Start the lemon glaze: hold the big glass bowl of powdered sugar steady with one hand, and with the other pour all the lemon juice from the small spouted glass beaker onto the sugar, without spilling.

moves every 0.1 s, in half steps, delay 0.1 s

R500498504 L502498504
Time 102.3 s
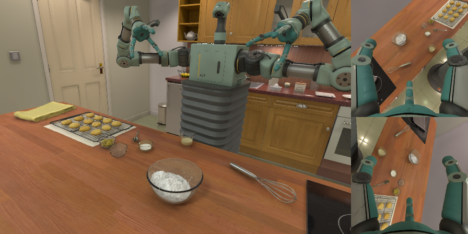C520 R468503484542562434439466429142t500418647i571541647m429541647e423520562 L582500439426561471449478583142t500582647i571459647m429459647e658520432

hold
Le487504489
R502498502 L500498502e477504482
Rt500504500i497498500m503498500 Lt500496500i496502500m504502500e474504480
R503506494500502498500t500512500i490494500m510494500 L492498497498502498500t500488500i489506500m511506500
R501514484503504494500i490494500m510494500 L484498495499504494500t500488500i490506500
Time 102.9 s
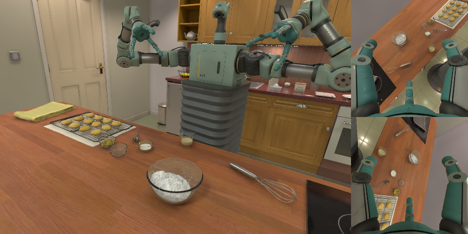C520 R469503484542563434439466429142t500420647i569540647m431540647e423520562 L581500439426561471449478583142t500580647i569460647m431460647e655521430

R503528468505506490500t500510499i491495499m509495499 L471500487497506490500t500490500i491506500m509506500e502474500
R504540454507508485500t500507499i491495499m509495499e504518480 L457502484497508486500t500493500i491506500m509506500e493466493
R505552442510512481500t500506500i490495500m510495500e510544459 L439506481495510486500t500495500i490506500m510506500e468464475
R504564432512514477500t500505500i489494500m511494500 L425512481495510484500t500495500i490505500m510505500
R507570424514516475500t500506500i489494500m511494500 L415520485496512482500t500494500i492504500m508504500
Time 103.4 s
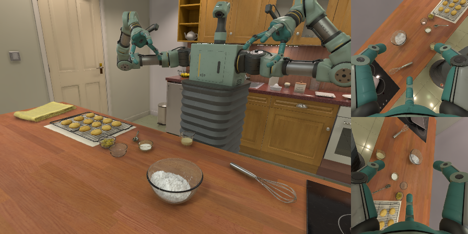C520 R469511475544562435431476431109t500435646i553531647m447531647e423524558 L573501435430567473452484586108t500565647i553470647m447470647e654515428

R505574418514518473500t500507500i490494500m510494500 L407528490496512482500t500493500i496502500m504502500
R507576418517520471500t500508500i490494500m510494500 L404532496496512482500t500492500i497502500m503502500
R509578418517520469500t500508500i490494500m510494500 L405538504495510484500t500502500i498501500m502502500
R509576420517520469500t500509500i490494500m510494500 L407540508495510484500t500495500i487508499m513508499
R509576420517520469500t500509500i490494500m510494500 L411546512495510484500t500497500i499500500m501500500
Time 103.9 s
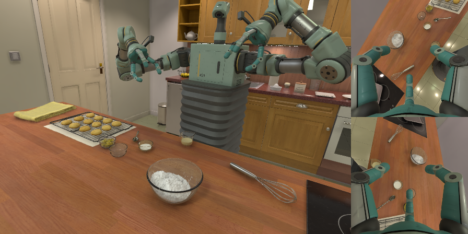C520 R471530454549559436419504441076t500448646i537521647m463521647e429540544 L550510433439576477458494591092t500559647i545474647m455475647e628510415

R509574422517522469500t500510500i496497500m504497500 L412550516495510486500t500495500
R509572422517522467500t500512500i496497500m504497500e541558447 L414554521495510486500
R508572426517522467500t500512500i497498500m503498500e545558450 L418558525495510486500
R510570429517522467500t500502500 L421560529495510486500i501500500
R510568431517522467500t500507498i487493496m513493496 L427564534495510486500m499500500e404520492
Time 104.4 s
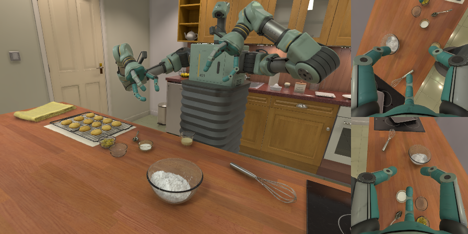C520 R473545438553556436416529455055t500463647i530517647m470517647e436550535 L533521436446582479464501593090t500554647i545473647m455473647e611510411

R512566435517522467500t500502500i499500500m501500500 L432568538497510484500e406524496
R510564437519522468500t500510498i491495497m509495497 L438570541497510484500e407524502
R509560441519522468500t500500501i505503502m495503502 L442572543496510482500
R511558443519522468500t500501501 L450576548496512482500
R511558447517522465500 L457580551496514480500
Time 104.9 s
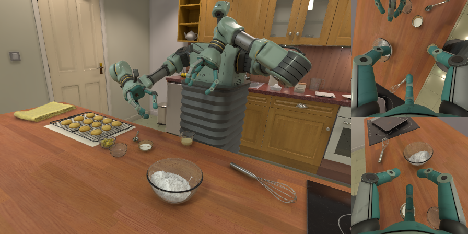C520 R475561422556550435422558477046t500467646i526515646m474515646e448560525 L517539445457588480473509596090t500554647i546474647m454474647e586514410

R512554449517522465500 L465580551496514480500e431512512
R510550453517524465500 L474580550494514477500e433508514
R512548457519522466500 L484578549494514475500
R511546461519522468500 L492576547494516473500
R511542463519522468500 L500572544494518473500e446504517
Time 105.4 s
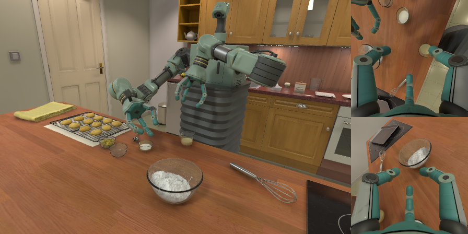C520 R477573411558545432439579499050t500467647i528516647m472516647e457566517 L512557455472594480486516598090t500554647i546474647m454474647e571516414

R513540467519524466500 L508570541492518471500e450504516
R513538471519524466500 L513564533492518471500
R512536475519524466500 L516558527493518469500
R512532479519522468500 L512550519494518471500
R512526483517520469500 L511542513494516473500
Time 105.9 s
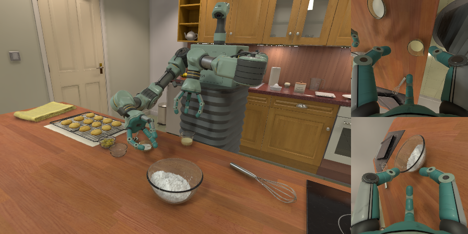C520 R479581404557540428460590519050t500467647i528516647m472516647e464569514 L514571462489597478503522597090t500554647i546474647m454474647e561517417

R509520489514516475500 L507532509496514478500
R507512493510512483500 L506520505495510484500
R504506498505506490500 L502510502497506490500
hold
R502498502500502498500
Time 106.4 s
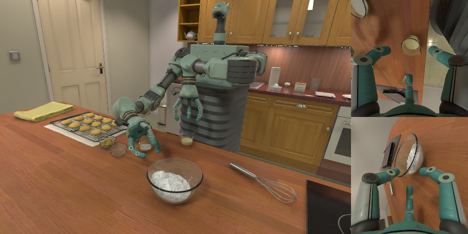C520 R480585401556538426477593530050t500467647i528516647m472516647e468571512 L516577463500597476514524596090t500554647i546474647m454474647e555517420

R502496502e509494493 L502498502
hold
hold
hold
hold
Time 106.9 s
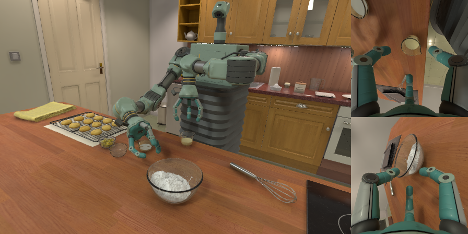C520 R480585401556537426478593530050t500467647i528516647m472516647e469571512 L516577463501597475514524596090t500554647i546474647m454474647e555517421

hold
R504492504 L502496504
L502494504
R503494506
hold
hold
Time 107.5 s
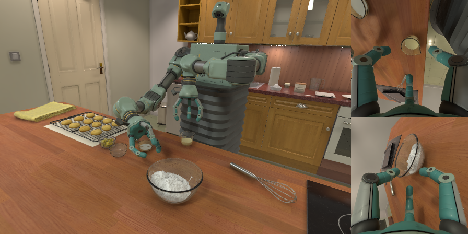C520 R481585402556537426478593530050t500467647i528516647m472516647e469572512 L516577463501597476514524596090t500554647i546474647m454474647e555517421

hold
R506498497t500505500i495497500m505497500 L502506498
R511498489 L503516494t500497500i495503500m505503500
R520504478t500501500i499499500m501499500 L503536488502502500500i499501500m502501500e521534490
R525510468t500505499i494497498m506497498 L501550486t500497500i495503500m505503500e521546492
R527520466500498502500t500501500i499500500m501500500 L503562488t500499500i501499500m499499500
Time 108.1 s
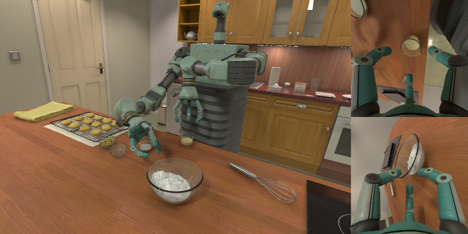C520 R482585400556537426478593530041t500471647i525514647m475514647e471571511 L516580462501597476514524596085t500552647i543475647m457475647e556519420

R527524468t500504499i495497499m505497499 L503564494e510540499
R522528476t500500501i501500501m499500501 L500560498m498499500e504528502
R518528481 L500554500e502526504
R513528487t500499500 L500546502e502520502
R509524491t500504500i496498500m504498500 L502540504t500496500i497502500m503502500e502520502
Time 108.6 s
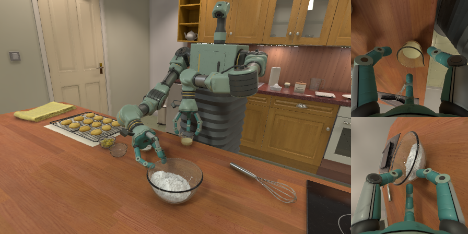C520 R487591393557538427477593530036t500473647i522513647m478513647e476567504 L516594460500597476515523596086t500551647i544474647m456475647e558527420

R508518495t500506500 L502528502t500495500i496503500m504502500e500514504
R506510501t500505500i495497500m505497500 L500516502e502508500
Rt500506500i495497500m505497500 L502508502t500495500i496502500m504502500
R502500504t500500499i499500500m504497500 Lt500495500i496502500m504503500
Rm505497500 Lt500495500i496502500m504503500
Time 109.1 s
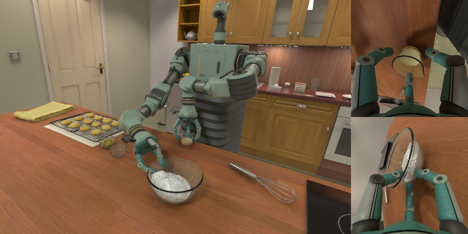C520 R488596391556538426477593529027t500477648i518511647m482510647e478565501 L516600460500597476515523596075t500545647i540477647m460477647e558530420

Rt500503499i499499500m501499500 L500496502t500494500i495503500m504503500
Rt500509497i493496497m505497497 Lt500494500i495503500m505502500
Rt500514496i488493495m509495495 Lt500494500i495503500m505502500
Rt500515494i486492492m512492492 Lt500494500i495503500m505502500
Ri490492494m510492494 Lt500493500i495503500m505503500
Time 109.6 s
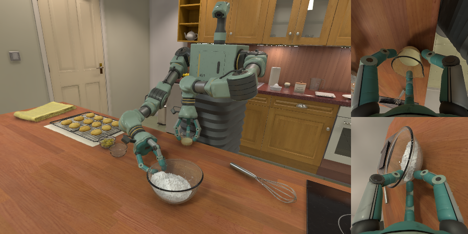C520 R488596390556538427477593530020t500479647i514509645m487509646e478565501 L516600460500597476515523596061t500537647i534480647m466480647e558530420

Rt500511495i496493497m507491495 Lt500498499i499501499m501501499
Ri501495500m504492497 Lt500495498i493504498m507504498
Rm503492498 Lt500491497i488507496m512507496
Lt500487496i484509495m516509495
hold
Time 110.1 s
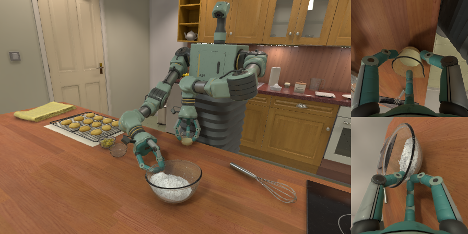C520 R488596390556539427476592530009t500483646i506507642m492507643e478565500 L516600460500597476515523596056t500534647i532482647m468481646e558530420

Ri502494501m501491498
Lm514508496
hold
hold
R501490508t500511495i504494500m501492498
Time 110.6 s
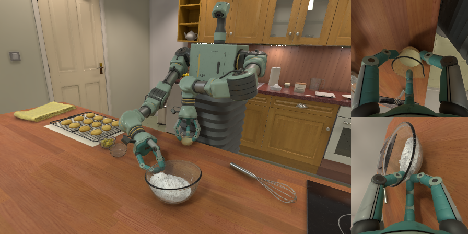C520 R488596390556539427476592530009t500482646i506506643m492506643e478565500 L516600460500597476515523596054t500533647i531482646m468482646e558530420

R501488510
Rt500512494i505493500m501493498
hold
hold
Ri505492501m500493498 L502490504
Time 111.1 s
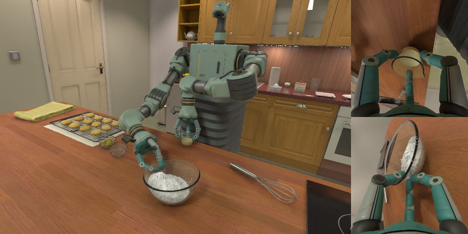C520 R488596391556539427476592531009t500482647i506507642m492505643e478565501 L516600460500597476515523596054t500533647i531482646m468482646e558530420

L502480502
R504492504498500500500 L502462500
R504490504500500500500 L501444494500502500500
R506488503 L504426480500506500500
R506488503500500502500 L503418460500510500500
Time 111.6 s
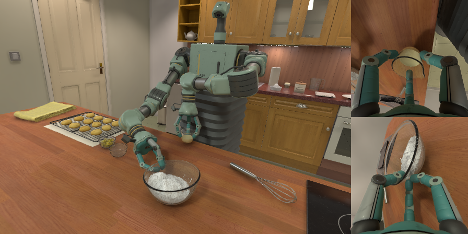C520 R488596391556539427476592531009t500482647i506507642m491504643e478565501 L516595459500597477515523596054t500533647i531482646m468482646e558526420

R506488503500500502500 L503422438498512500500
R506488503500500502500 L501432422498512500500
R504488502500500502500t500513493m500494499 L498444409500510500500e566460478
L496456403500508500500
R502490504500500500500 L493464399500508500500
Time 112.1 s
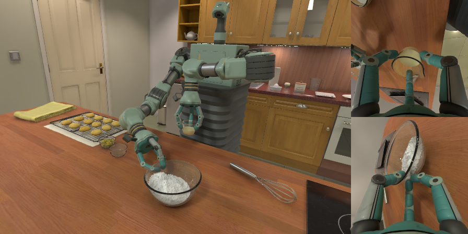C520 R489595390555542428474591533010t500481647i506507642m491504643e478564500 L516580445498597476523524594054t500533647i531482646m468482646e569512414

L489470399498508500500
L487476398498508500500
L485480398498508500500
L483484396
L481486396500506502500
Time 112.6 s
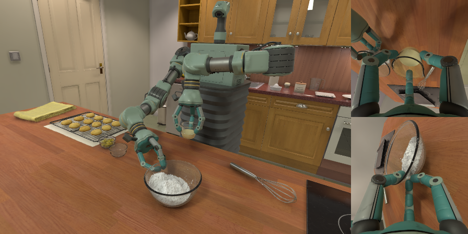C520 R489595390555544429473590535010t500481647i506507642m491504643e478563500 L514574422497597477529523593054t500533647i531482646m468482646e580507412

L479490398500506502500
L477492398498508502500e496514500
L473496397498506504500e482518502
Re504500496 L471500399497506506500
L466506403497506512500
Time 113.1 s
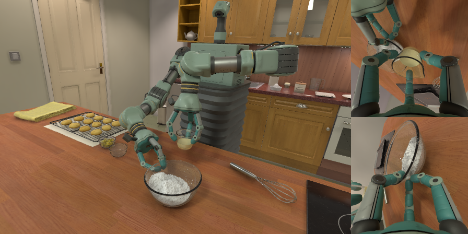C520 R489595390555544429473590534010t500481647i506507642m491504643e478563500 L509573398495597477533523591054t500533647i531482646m468482646e582508411

L462506404497508516500m515507496
R503492506 L460516410496508524500
L455522418494506528500
L456526434493504532500
L456524452495504532500
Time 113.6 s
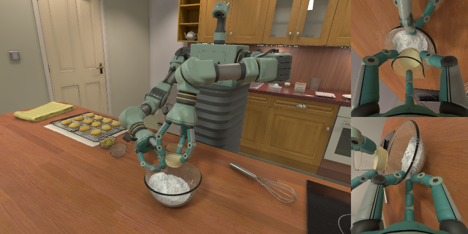C520 R490595389555544429473590535010t500482646i507507642m491504643e478564500 L499577374479595476534530589054t500533646i531482646m469481646e578516412

L466520473496502526500
L477512488496500518500
Rm500495499 L488504497497500510500
hold
hold
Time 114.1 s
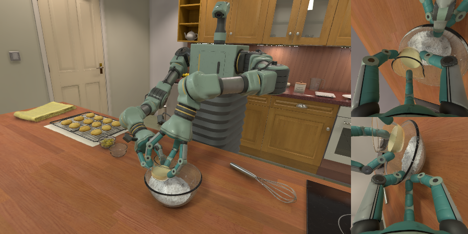C520 R490595389555544429473590534010t500482646i507507642m491504643e478564500 L493581368466590474530537588054t500533646i531482646m469481646e578522412

hold
hold
hold
L499494508
hold
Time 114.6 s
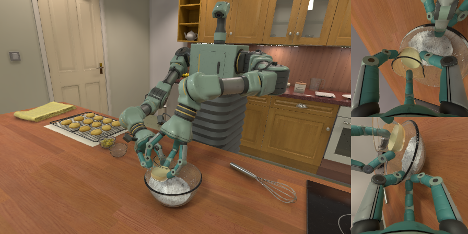C520 R489595390555544429473590534010t500482646i507507642m491504643e478564500 L493581368465590474530537588054t500533646i531482646m469481646e578522412

L499494508
hold
hold
hold
Lt500489497i485507496e492494503
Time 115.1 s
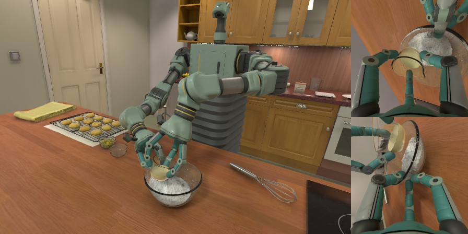C520 R489595389555544429473590534010t500482646i507507642m491504643e478564500 L492581369465590474530537588054t500533646i531482646m469481646e578522412

Le490482503
Re502492496 Le488472501
Le488470503
L501498506500500504500
L501496506499500508500
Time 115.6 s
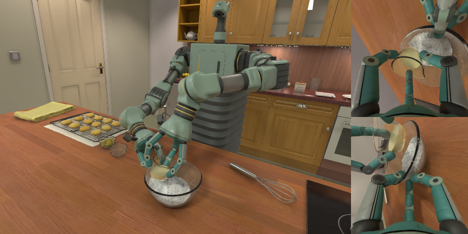C520 R490595390555544429473590534010t500482646i507507643m490504643e478564500 L492581369465590474530537588054t500533647i531482647m469481646e578517412

L504496504500500518500
L506498505502498528500
L510500503501498534500
L510500505501496538500
L508500505501498538500
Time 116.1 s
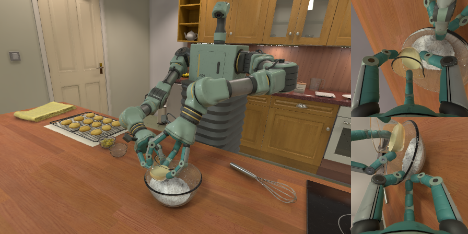C520 R489595390555544429473590534010t500482646i507507643m490505643e478564500 L492581369452584474524541588054t500533647i531482647m469481646e586521411

L505502506499498536500
R499492508 L505502506497500532500
L505502506498500528500
L506500505498500522500e522526504
L504500504498500520500
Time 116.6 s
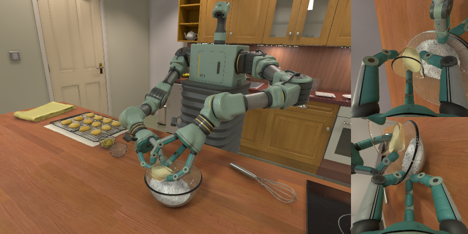C520 R489595390555544429473590534010t500482646i507507643m490505643e478564500 L493582369432569473511546588054t500533647i531482647m469481646e598530411

L501500506498500518500
L501500506498500518500
L501500506499500516500
L501498506497500516500
L501498506497500516500
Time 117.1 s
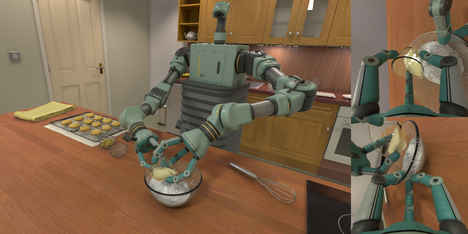C520 R489595390555544429473590534010t500482646i507507643m490505643e478564500 L493583369423557472504548588054t500533647i531482647m469481646e604536412

L503498506497500516500
L501498506499500516500
L501498506499500516500
L501496506498500518500
L503496506498500518500
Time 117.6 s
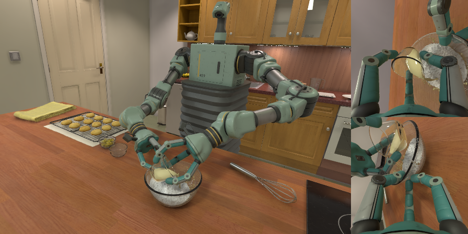C520 R489595390555544429473590534010t500482646i507507643m490505643e478564500 L494583368416547472498550587054t500533647i531482647m469481646e607541414

L503496508499500516500
L501494508497500516500
L501492508497500516500
L501492508499498516500e498500500
L501492508499500516500e494486497
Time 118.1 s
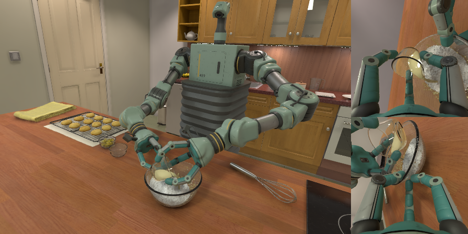C520 R489595390555544429473590534010t500482646i507507643m490505643e478564500 L494583368412537471493550586054t500533647i531482647m469481646e609544415

L501490510499500516500e491472491
L503488508497498516500e491474491
L503486510496500518500e491480493
L503486512499500516500e494494497
L503484510499500516500e494500499
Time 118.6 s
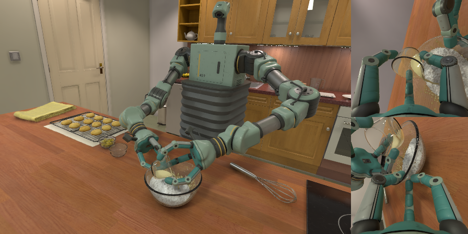C520 R489595390555544429473590534010t500482646i507507643m490505643e478564500 L494581368408524470486550585054t500533647i531482647m469481646e609540414

L503484510499500516500
L503484508499500516500
L503484508498500518500
L503482508498500518500
L505482508496500518500
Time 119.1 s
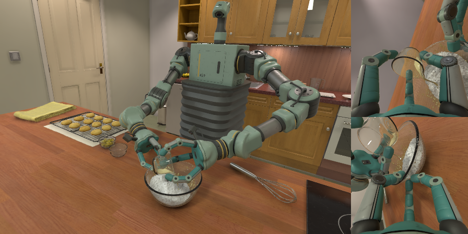C520 R489595390555544429473590534010t500482646i507507643m490505643e478563500 L495578368405513470480549585054t500533647i531482647m469481646e609541414

L505480506496500520500
L507480507496500520500
L507478507498500522500
L507478507498500520500
L505478506498500520500
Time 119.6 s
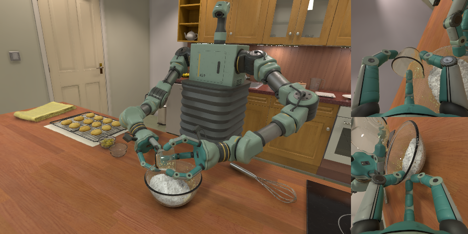C520 R489595390555544429473590534010t500482646i507507643m490505643e478563500 L496575369404499470473547584054t500533647i531482647m469481646e610545415

L505480506499500516500
L503484506499500514500
hold
hold
hold
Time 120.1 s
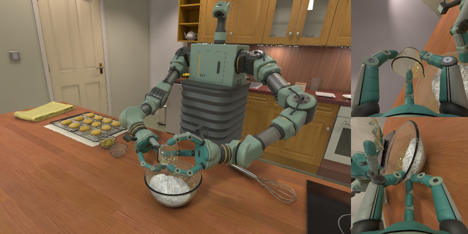C520 R489595390555544429473590534010t500482646i507507643m490505643e478563500 L497571369405487471468544584054t500533647i531482647m469481646e610547416

hold
hold
hold
Li485508495
hold
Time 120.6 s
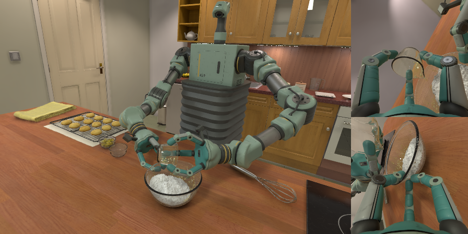C520 R489595390555544429473590534010t500482646i507507643m490505643e478563500 L497571369405487471468544584054t500533647i531482647m469481646e610548416

hold
hold
hold
hold
hold
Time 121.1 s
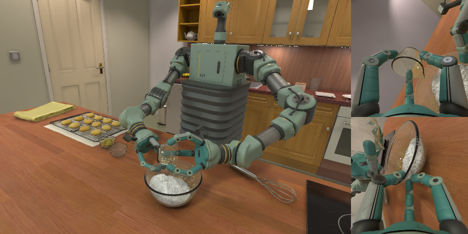C520 R489595390555544429473590534010t500482646i507507643m490505643e478563500 L497571369405487471468544584054t500533647i531482646m468481646e610548416

hold
hold
hold
hold
hold
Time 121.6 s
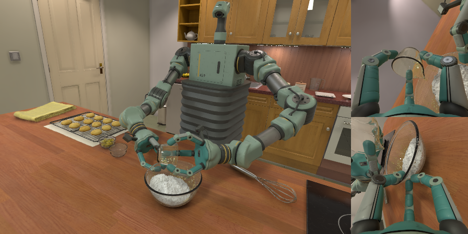C520 R489595390555544429473590534010t500482646i507507643m490505643e478563500 L497571369405487471468544584054t500533647i531482646m468481646e610548416

hold
Ri504490500m500496500
hold
hold
hold
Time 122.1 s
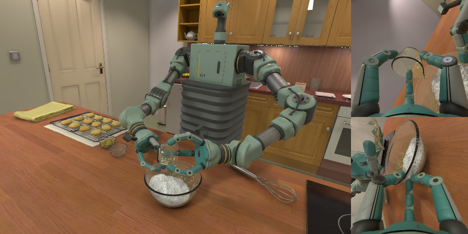C520 R489595390555544429473590534010t500482646i507508643m490504643e478563500 L497571369405487471468544584054t500533647i531482646m468481646e610548416

hold
hold
hold
hold
hold
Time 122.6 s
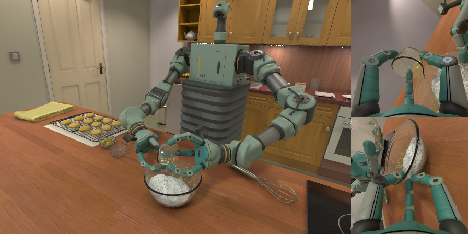C520 R489595390555544429473590534010t500482646i507508643m491504644e478563500 L497571369405487471468544584054t500533647i531482646m468481646e610548416

hold
hold
Lm516507496
hold
hold
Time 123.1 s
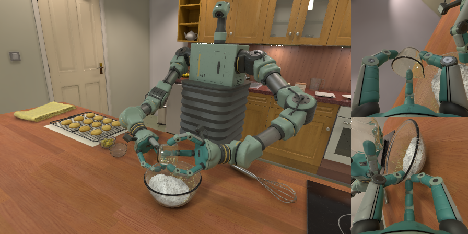C520 R489595390555544429473590534010t500482646i507508643m491504644e478563500 L497571369405487471468544584054t500533647i531482646m468481646e610548416

hold
hold
hold
hold
hold
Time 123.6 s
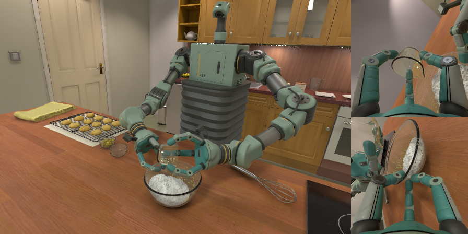C520 R489595390555544429473590534010t500482646i507508643m491504644e478563500 L497571369405487471468544584054t500533647i531482646m469481647e610548416

hold
hold
hold
hold
hold
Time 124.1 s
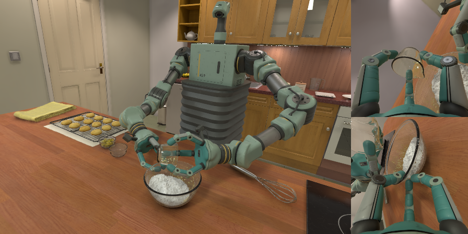C520 R489595390555544429473590534010t500482646i507508643m491504644e478563500 L497571369405487471468544584054t500533647i531482646m469481647e610548416

hold
hold
hold
hold
hold
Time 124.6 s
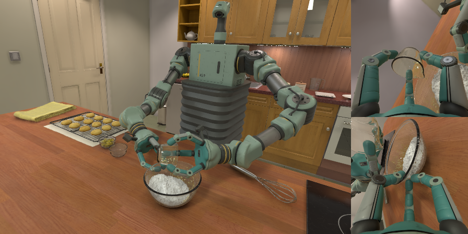C520 R489595390555544429473590534010t500482646i507508643m491504644e478563500 L497571369405487471468544584054t500533647i531482646m469481647e610548416

hold
hold
hold
hold
hold
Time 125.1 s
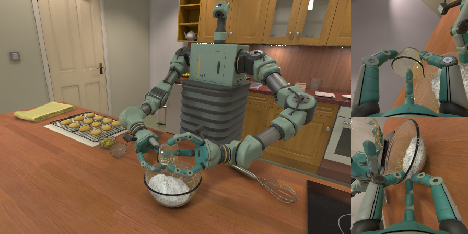C520 R489595390555544429473590534010t500482646i507508643m491504644e478563500 L497571369405487471468544584054t500533647i531482646m469481647e610548416

hold
hold
hold
hold
hold
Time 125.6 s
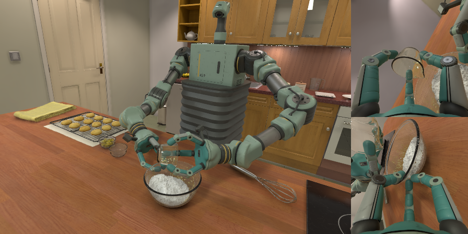C520 R489595390555544429473590534010t500482646i507508643m491504644e478563500 L497571369405487471468544584054t500533647i531482646m469481647e610548416

hold
hold
hold
hold
hold
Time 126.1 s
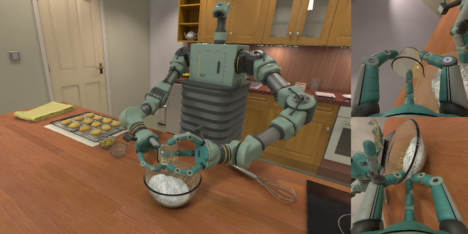C520 R489595390555544429473590534010t500482646i507508643m491504644e478563500 L497571369405487471468544584054t500533647i531482646m469481647e610548416

hold
hold
hold
hold
hold
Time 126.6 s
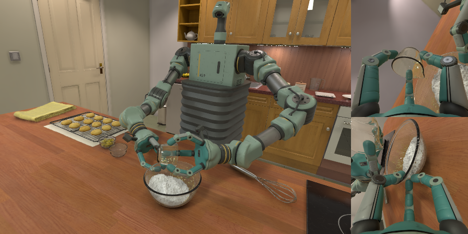C520 R489595390555544429473590534010t500482646i507508643m491504644e478563500 L497571369405487471468544584054t500533647i531482646m469481647e610548416

hold
hold
hold
hold
hold
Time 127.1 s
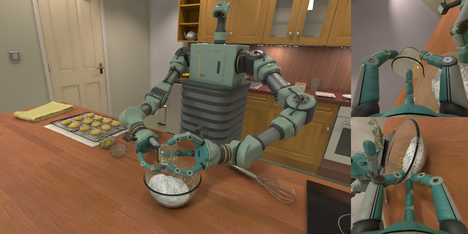C520 R489595390555544429473590534010t500482646i507508643m491504644e478563500 L497571369405487471468544584054t500533647i531482646m469481647e610548416

hold
hold
hold
hold
hold
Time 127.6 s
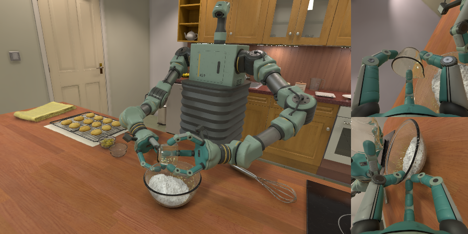C520 R489595390555544429473590534010t500482646i507508643m491504644e478563500 L497571369405487471468544584054t500533647i531482646m469481647e610548416

hold
hold
hold
hold
hold
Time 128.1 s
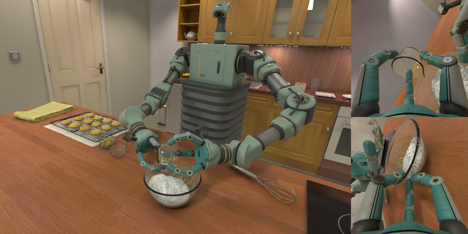C520 R489595390555544429473590534010t500482646i507508643m491504644e478563500 L497571369405487471468544584054t500533647i531482646m469481647e610548416

hold
L500500504499500494500
L498506504499500488500
L494514503502498478500
L490522505503498468500
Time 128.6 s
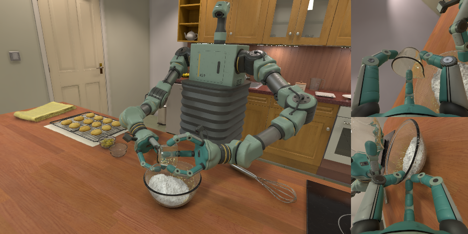C520 R489595390555544429473590534010t500482646i507508643m491504644e478563500 L497572369405490471469545584054t500533647i531482646m469481647e610547416

L488524505503500460500
L488522503504500456500
L490512503503500460500
L494506503503500468500
L495500510502502474500e496500502
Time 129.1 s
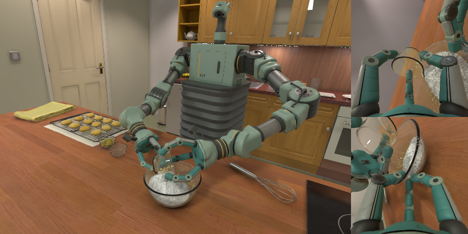C520 R489595390555544429473590534010t500482646i507508643m491504644e478563500 L495579368406517470482550585054t500533647i531482646m469481647e609541414

L495496510502500474500e496516504
L495490510503500466500e490506501
L495482508503498460500e477474490
L495474510504500456500e469446483
L495472508504500454500e458432480
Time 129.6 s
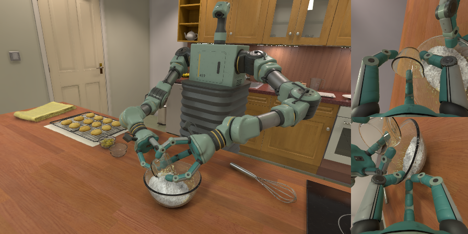C520 R489595390555544429473590535010t500482646i507508643m490504644e478564500 L494579368413539471494551586054t500533647i531482646m469481647e609541414

L497474508504500454500e451428482
L503474514504500454500
L520476528504498454500
L540476544506496454500
L557480563506492456500
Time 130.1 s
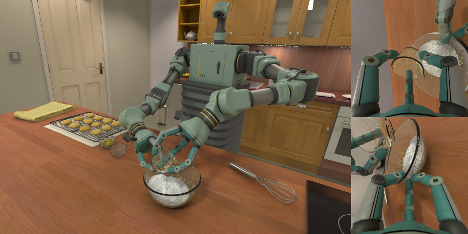C520 R489595390555544429473590534010t500482646i507508643m490504644e478564500 L495575370432567472511547588054t500533647i531482646m469481647e601525410

L567484580505490460500
L568488594505490462500
L563490604505492464500
L552494613505492466500
L540498618507492468500
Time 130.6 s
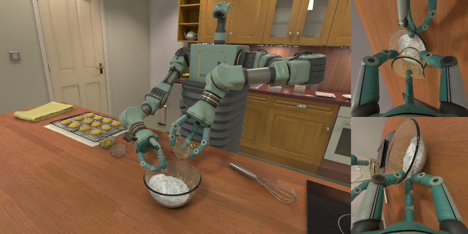C520 R489595390555544429473590534010t500482646i507508643m490504644e478564500 L509573386457585472518539590054t500533647i531482646m469481647e604512410

L529500623507494470500
L521502626506494472500
L513504630506494474500
L509506629506492476500
L505508629506492476500
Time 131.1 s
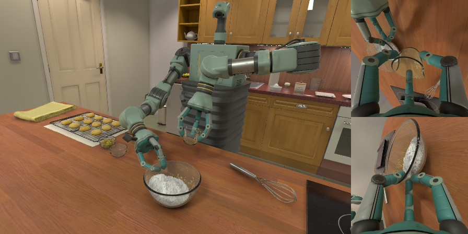C520 R489595390555544429473590534011t500482646i507508643m490504644e478564500 L516574412478594474521531593054t500533647i531482646m469481647e596504410

L501512629506494478500
L497518628506494480500
L493524626506492482500
L491532624505490486500
L492544616503490490500
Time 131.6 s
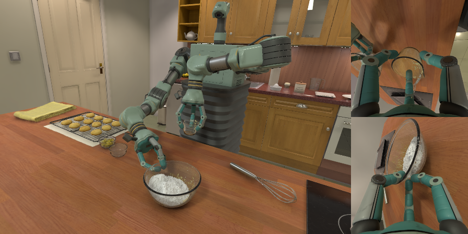C520 R489595390555544429473590534011t500482646i507508643m490504644e478564500 L516577440494597477520524595054t500533647i531482646m469481647e574502414

L495560598503490494500
L500572574502490496500
L504572547
L504564524500496500500
L503552510
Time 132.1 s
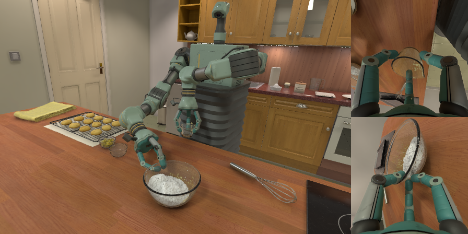C520 R489595390555544429473590534011t500482646i507508643m490504644e478564500 L516593460501598479514521597054t500533647i531482646m469481647e555515420

Rt500509496i501497500m501497499 L502538504
Rt500502499i501498500m500499500 L502524502
Rt500499500i501500500m499500500 L500514504
Rt500497500i503501500m498501500
Rt500497499i504501500m496502500 Lt500494498i490505497m511505497
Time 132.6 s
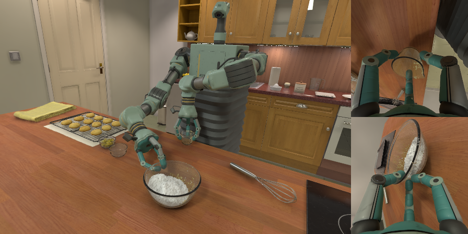C520 R489594390555543428473590534012t500480647i507509643m490505644e478564500 L516600460501598478513521597054t500533647i531482646m469481647e555520421

Rt500495500i507503501m493504501 L502498502t500498500i498501500m503501500
Rt500492500i512505503m489507502 Lt500501500i501500500m499499500
Rt500494500i512504503m490507502 Lt500502500i502499500m498499500
Rt500497500i510503503 Lt500503500i502498500m497498500
Rm496503501 Lt500507500i504497500m496498500
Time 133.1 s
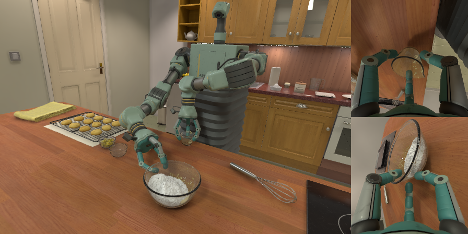C520 R489594390555542428474591533032t500472647i518513645m480511646e478564500 L516600460501598478513521597058t500535647i533481647m467480647e555520421

Ri503501501 L500498502t500509500i506496500m494497500
Ri502500500 Li505498500m496498500
Rm499501500 Li503499500
Lm499500500
hold
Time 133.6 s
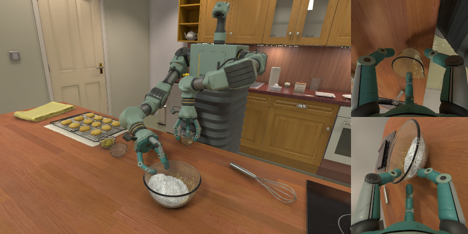C520 R489594390555542428474591533040t500472647i524514646m476514647e478564500 L516600460501598478513521597073t500544647i539478647m462477647e555520421

hold
hold
hold
R502498504 L502498500
hold
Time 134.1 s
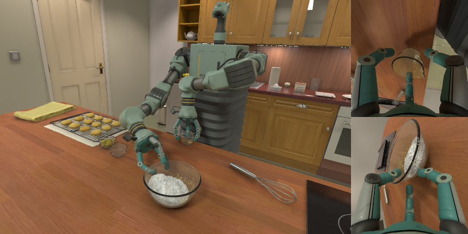C520 R489594390555542428474591533040t500472647i524514646m476514646e478564500 L516600460501598478513521597073t500544647i539478647m462478647e555520421

hold
R502496504
hold
hold
R499488508t500495500i505503500m495503500 L502488502t500505500i504498500m496498500
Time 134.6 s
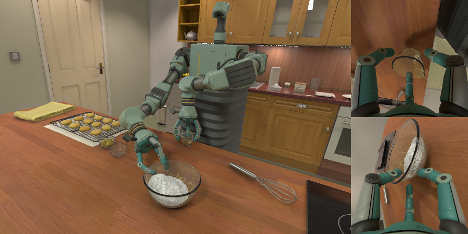C520 R489595390555542428474591533040t500472647i524514646m476514646e478564500 L516600460501598478513521597073t500544647i539478647m462478647e555520421

R497480512 L502474502
R490464519 L500448502e506470495
R483448529t500497500i503502500m497502500e487502507 L499424506t500503500i503498500m497498500e508454497
R474436540t500490500i509505500m491505500e461510533 L499400508t500510500i509494500m490495500e508438499
R467434551t500483500i515509500m485509500e448510540 L501388512t500515500i513492500m486492500
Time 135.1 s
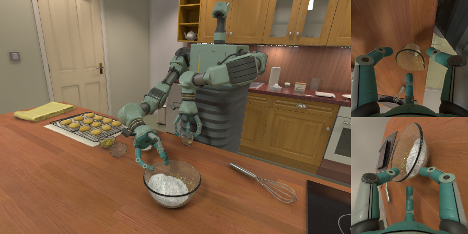C520 R488590392555543428474590533051t500467647i529517646m471517647e476565502 L516593460501598478513521597082t500549647i542476647m458476647e556515420

R461438559t500485500 L501392514
R457440560i509505500 L499400516
R459446559 L499424514
R463458553500500500500 L501450512
R474468540 L501474506
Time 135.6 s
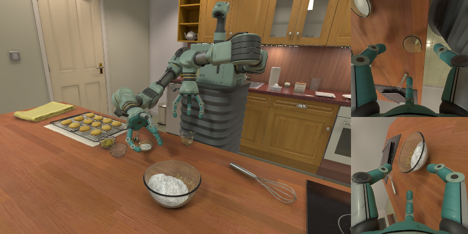C520 R479577403555543428474590533084t500450647i543525647m457525647e465568512 L516571463501598478513521597112t500564647i555468647m444468647e557500421

R482480527 Li501500500
R493488515
hold
hold
hold
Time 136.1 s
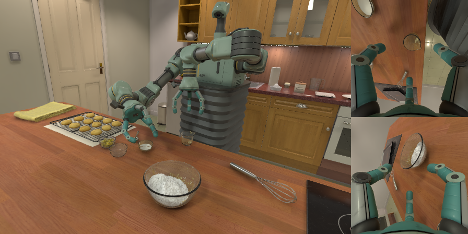C520 R475572409555543428474590534085t500450647i544525647m456525646e460568517 L516568463501598478513521597112t500564647i555468647m444468647e557497422

hold
hold
R502498500
hold
R502498500
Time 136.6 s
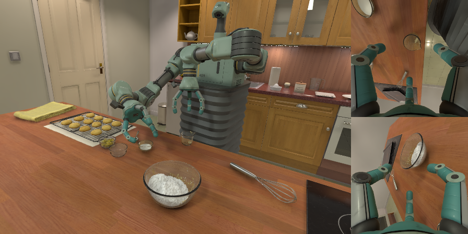C520 R475573409555543428474590534085t500450647i544525647m456525646e460568517 L516568463501598478513521597112t500564647i555468647m444468647e557497422

hold
hold
hold
hold
hold
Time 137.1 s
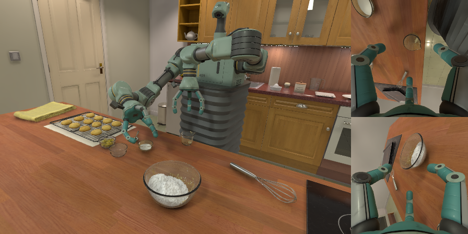C520 R475573409555543428474590534085t500450647i544525647m456525646e460568517 L516568463501598478513521597112t500564647i555468647m444468647e557497422

hold
hold
hold
hold
hold
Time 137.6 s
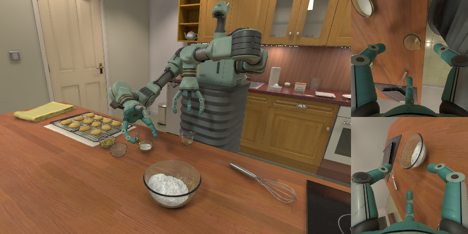C520 R475573409555543428474590534085t500450647i544525647m456525646e460568517 L516568463501598478513521597112t500564647i555468647m444468647e557497422

hold
hold
hold
hold
hold
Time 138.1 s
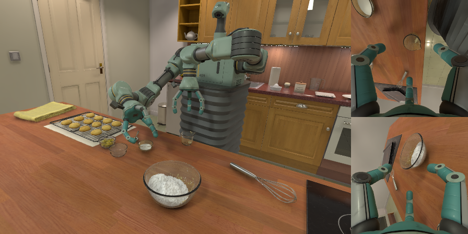C520 R475573409555543428474590534085t500450647i544525647m456525646e460568517 L516568463501598478513521597112t500564647i555468647m444468647e557497422

done
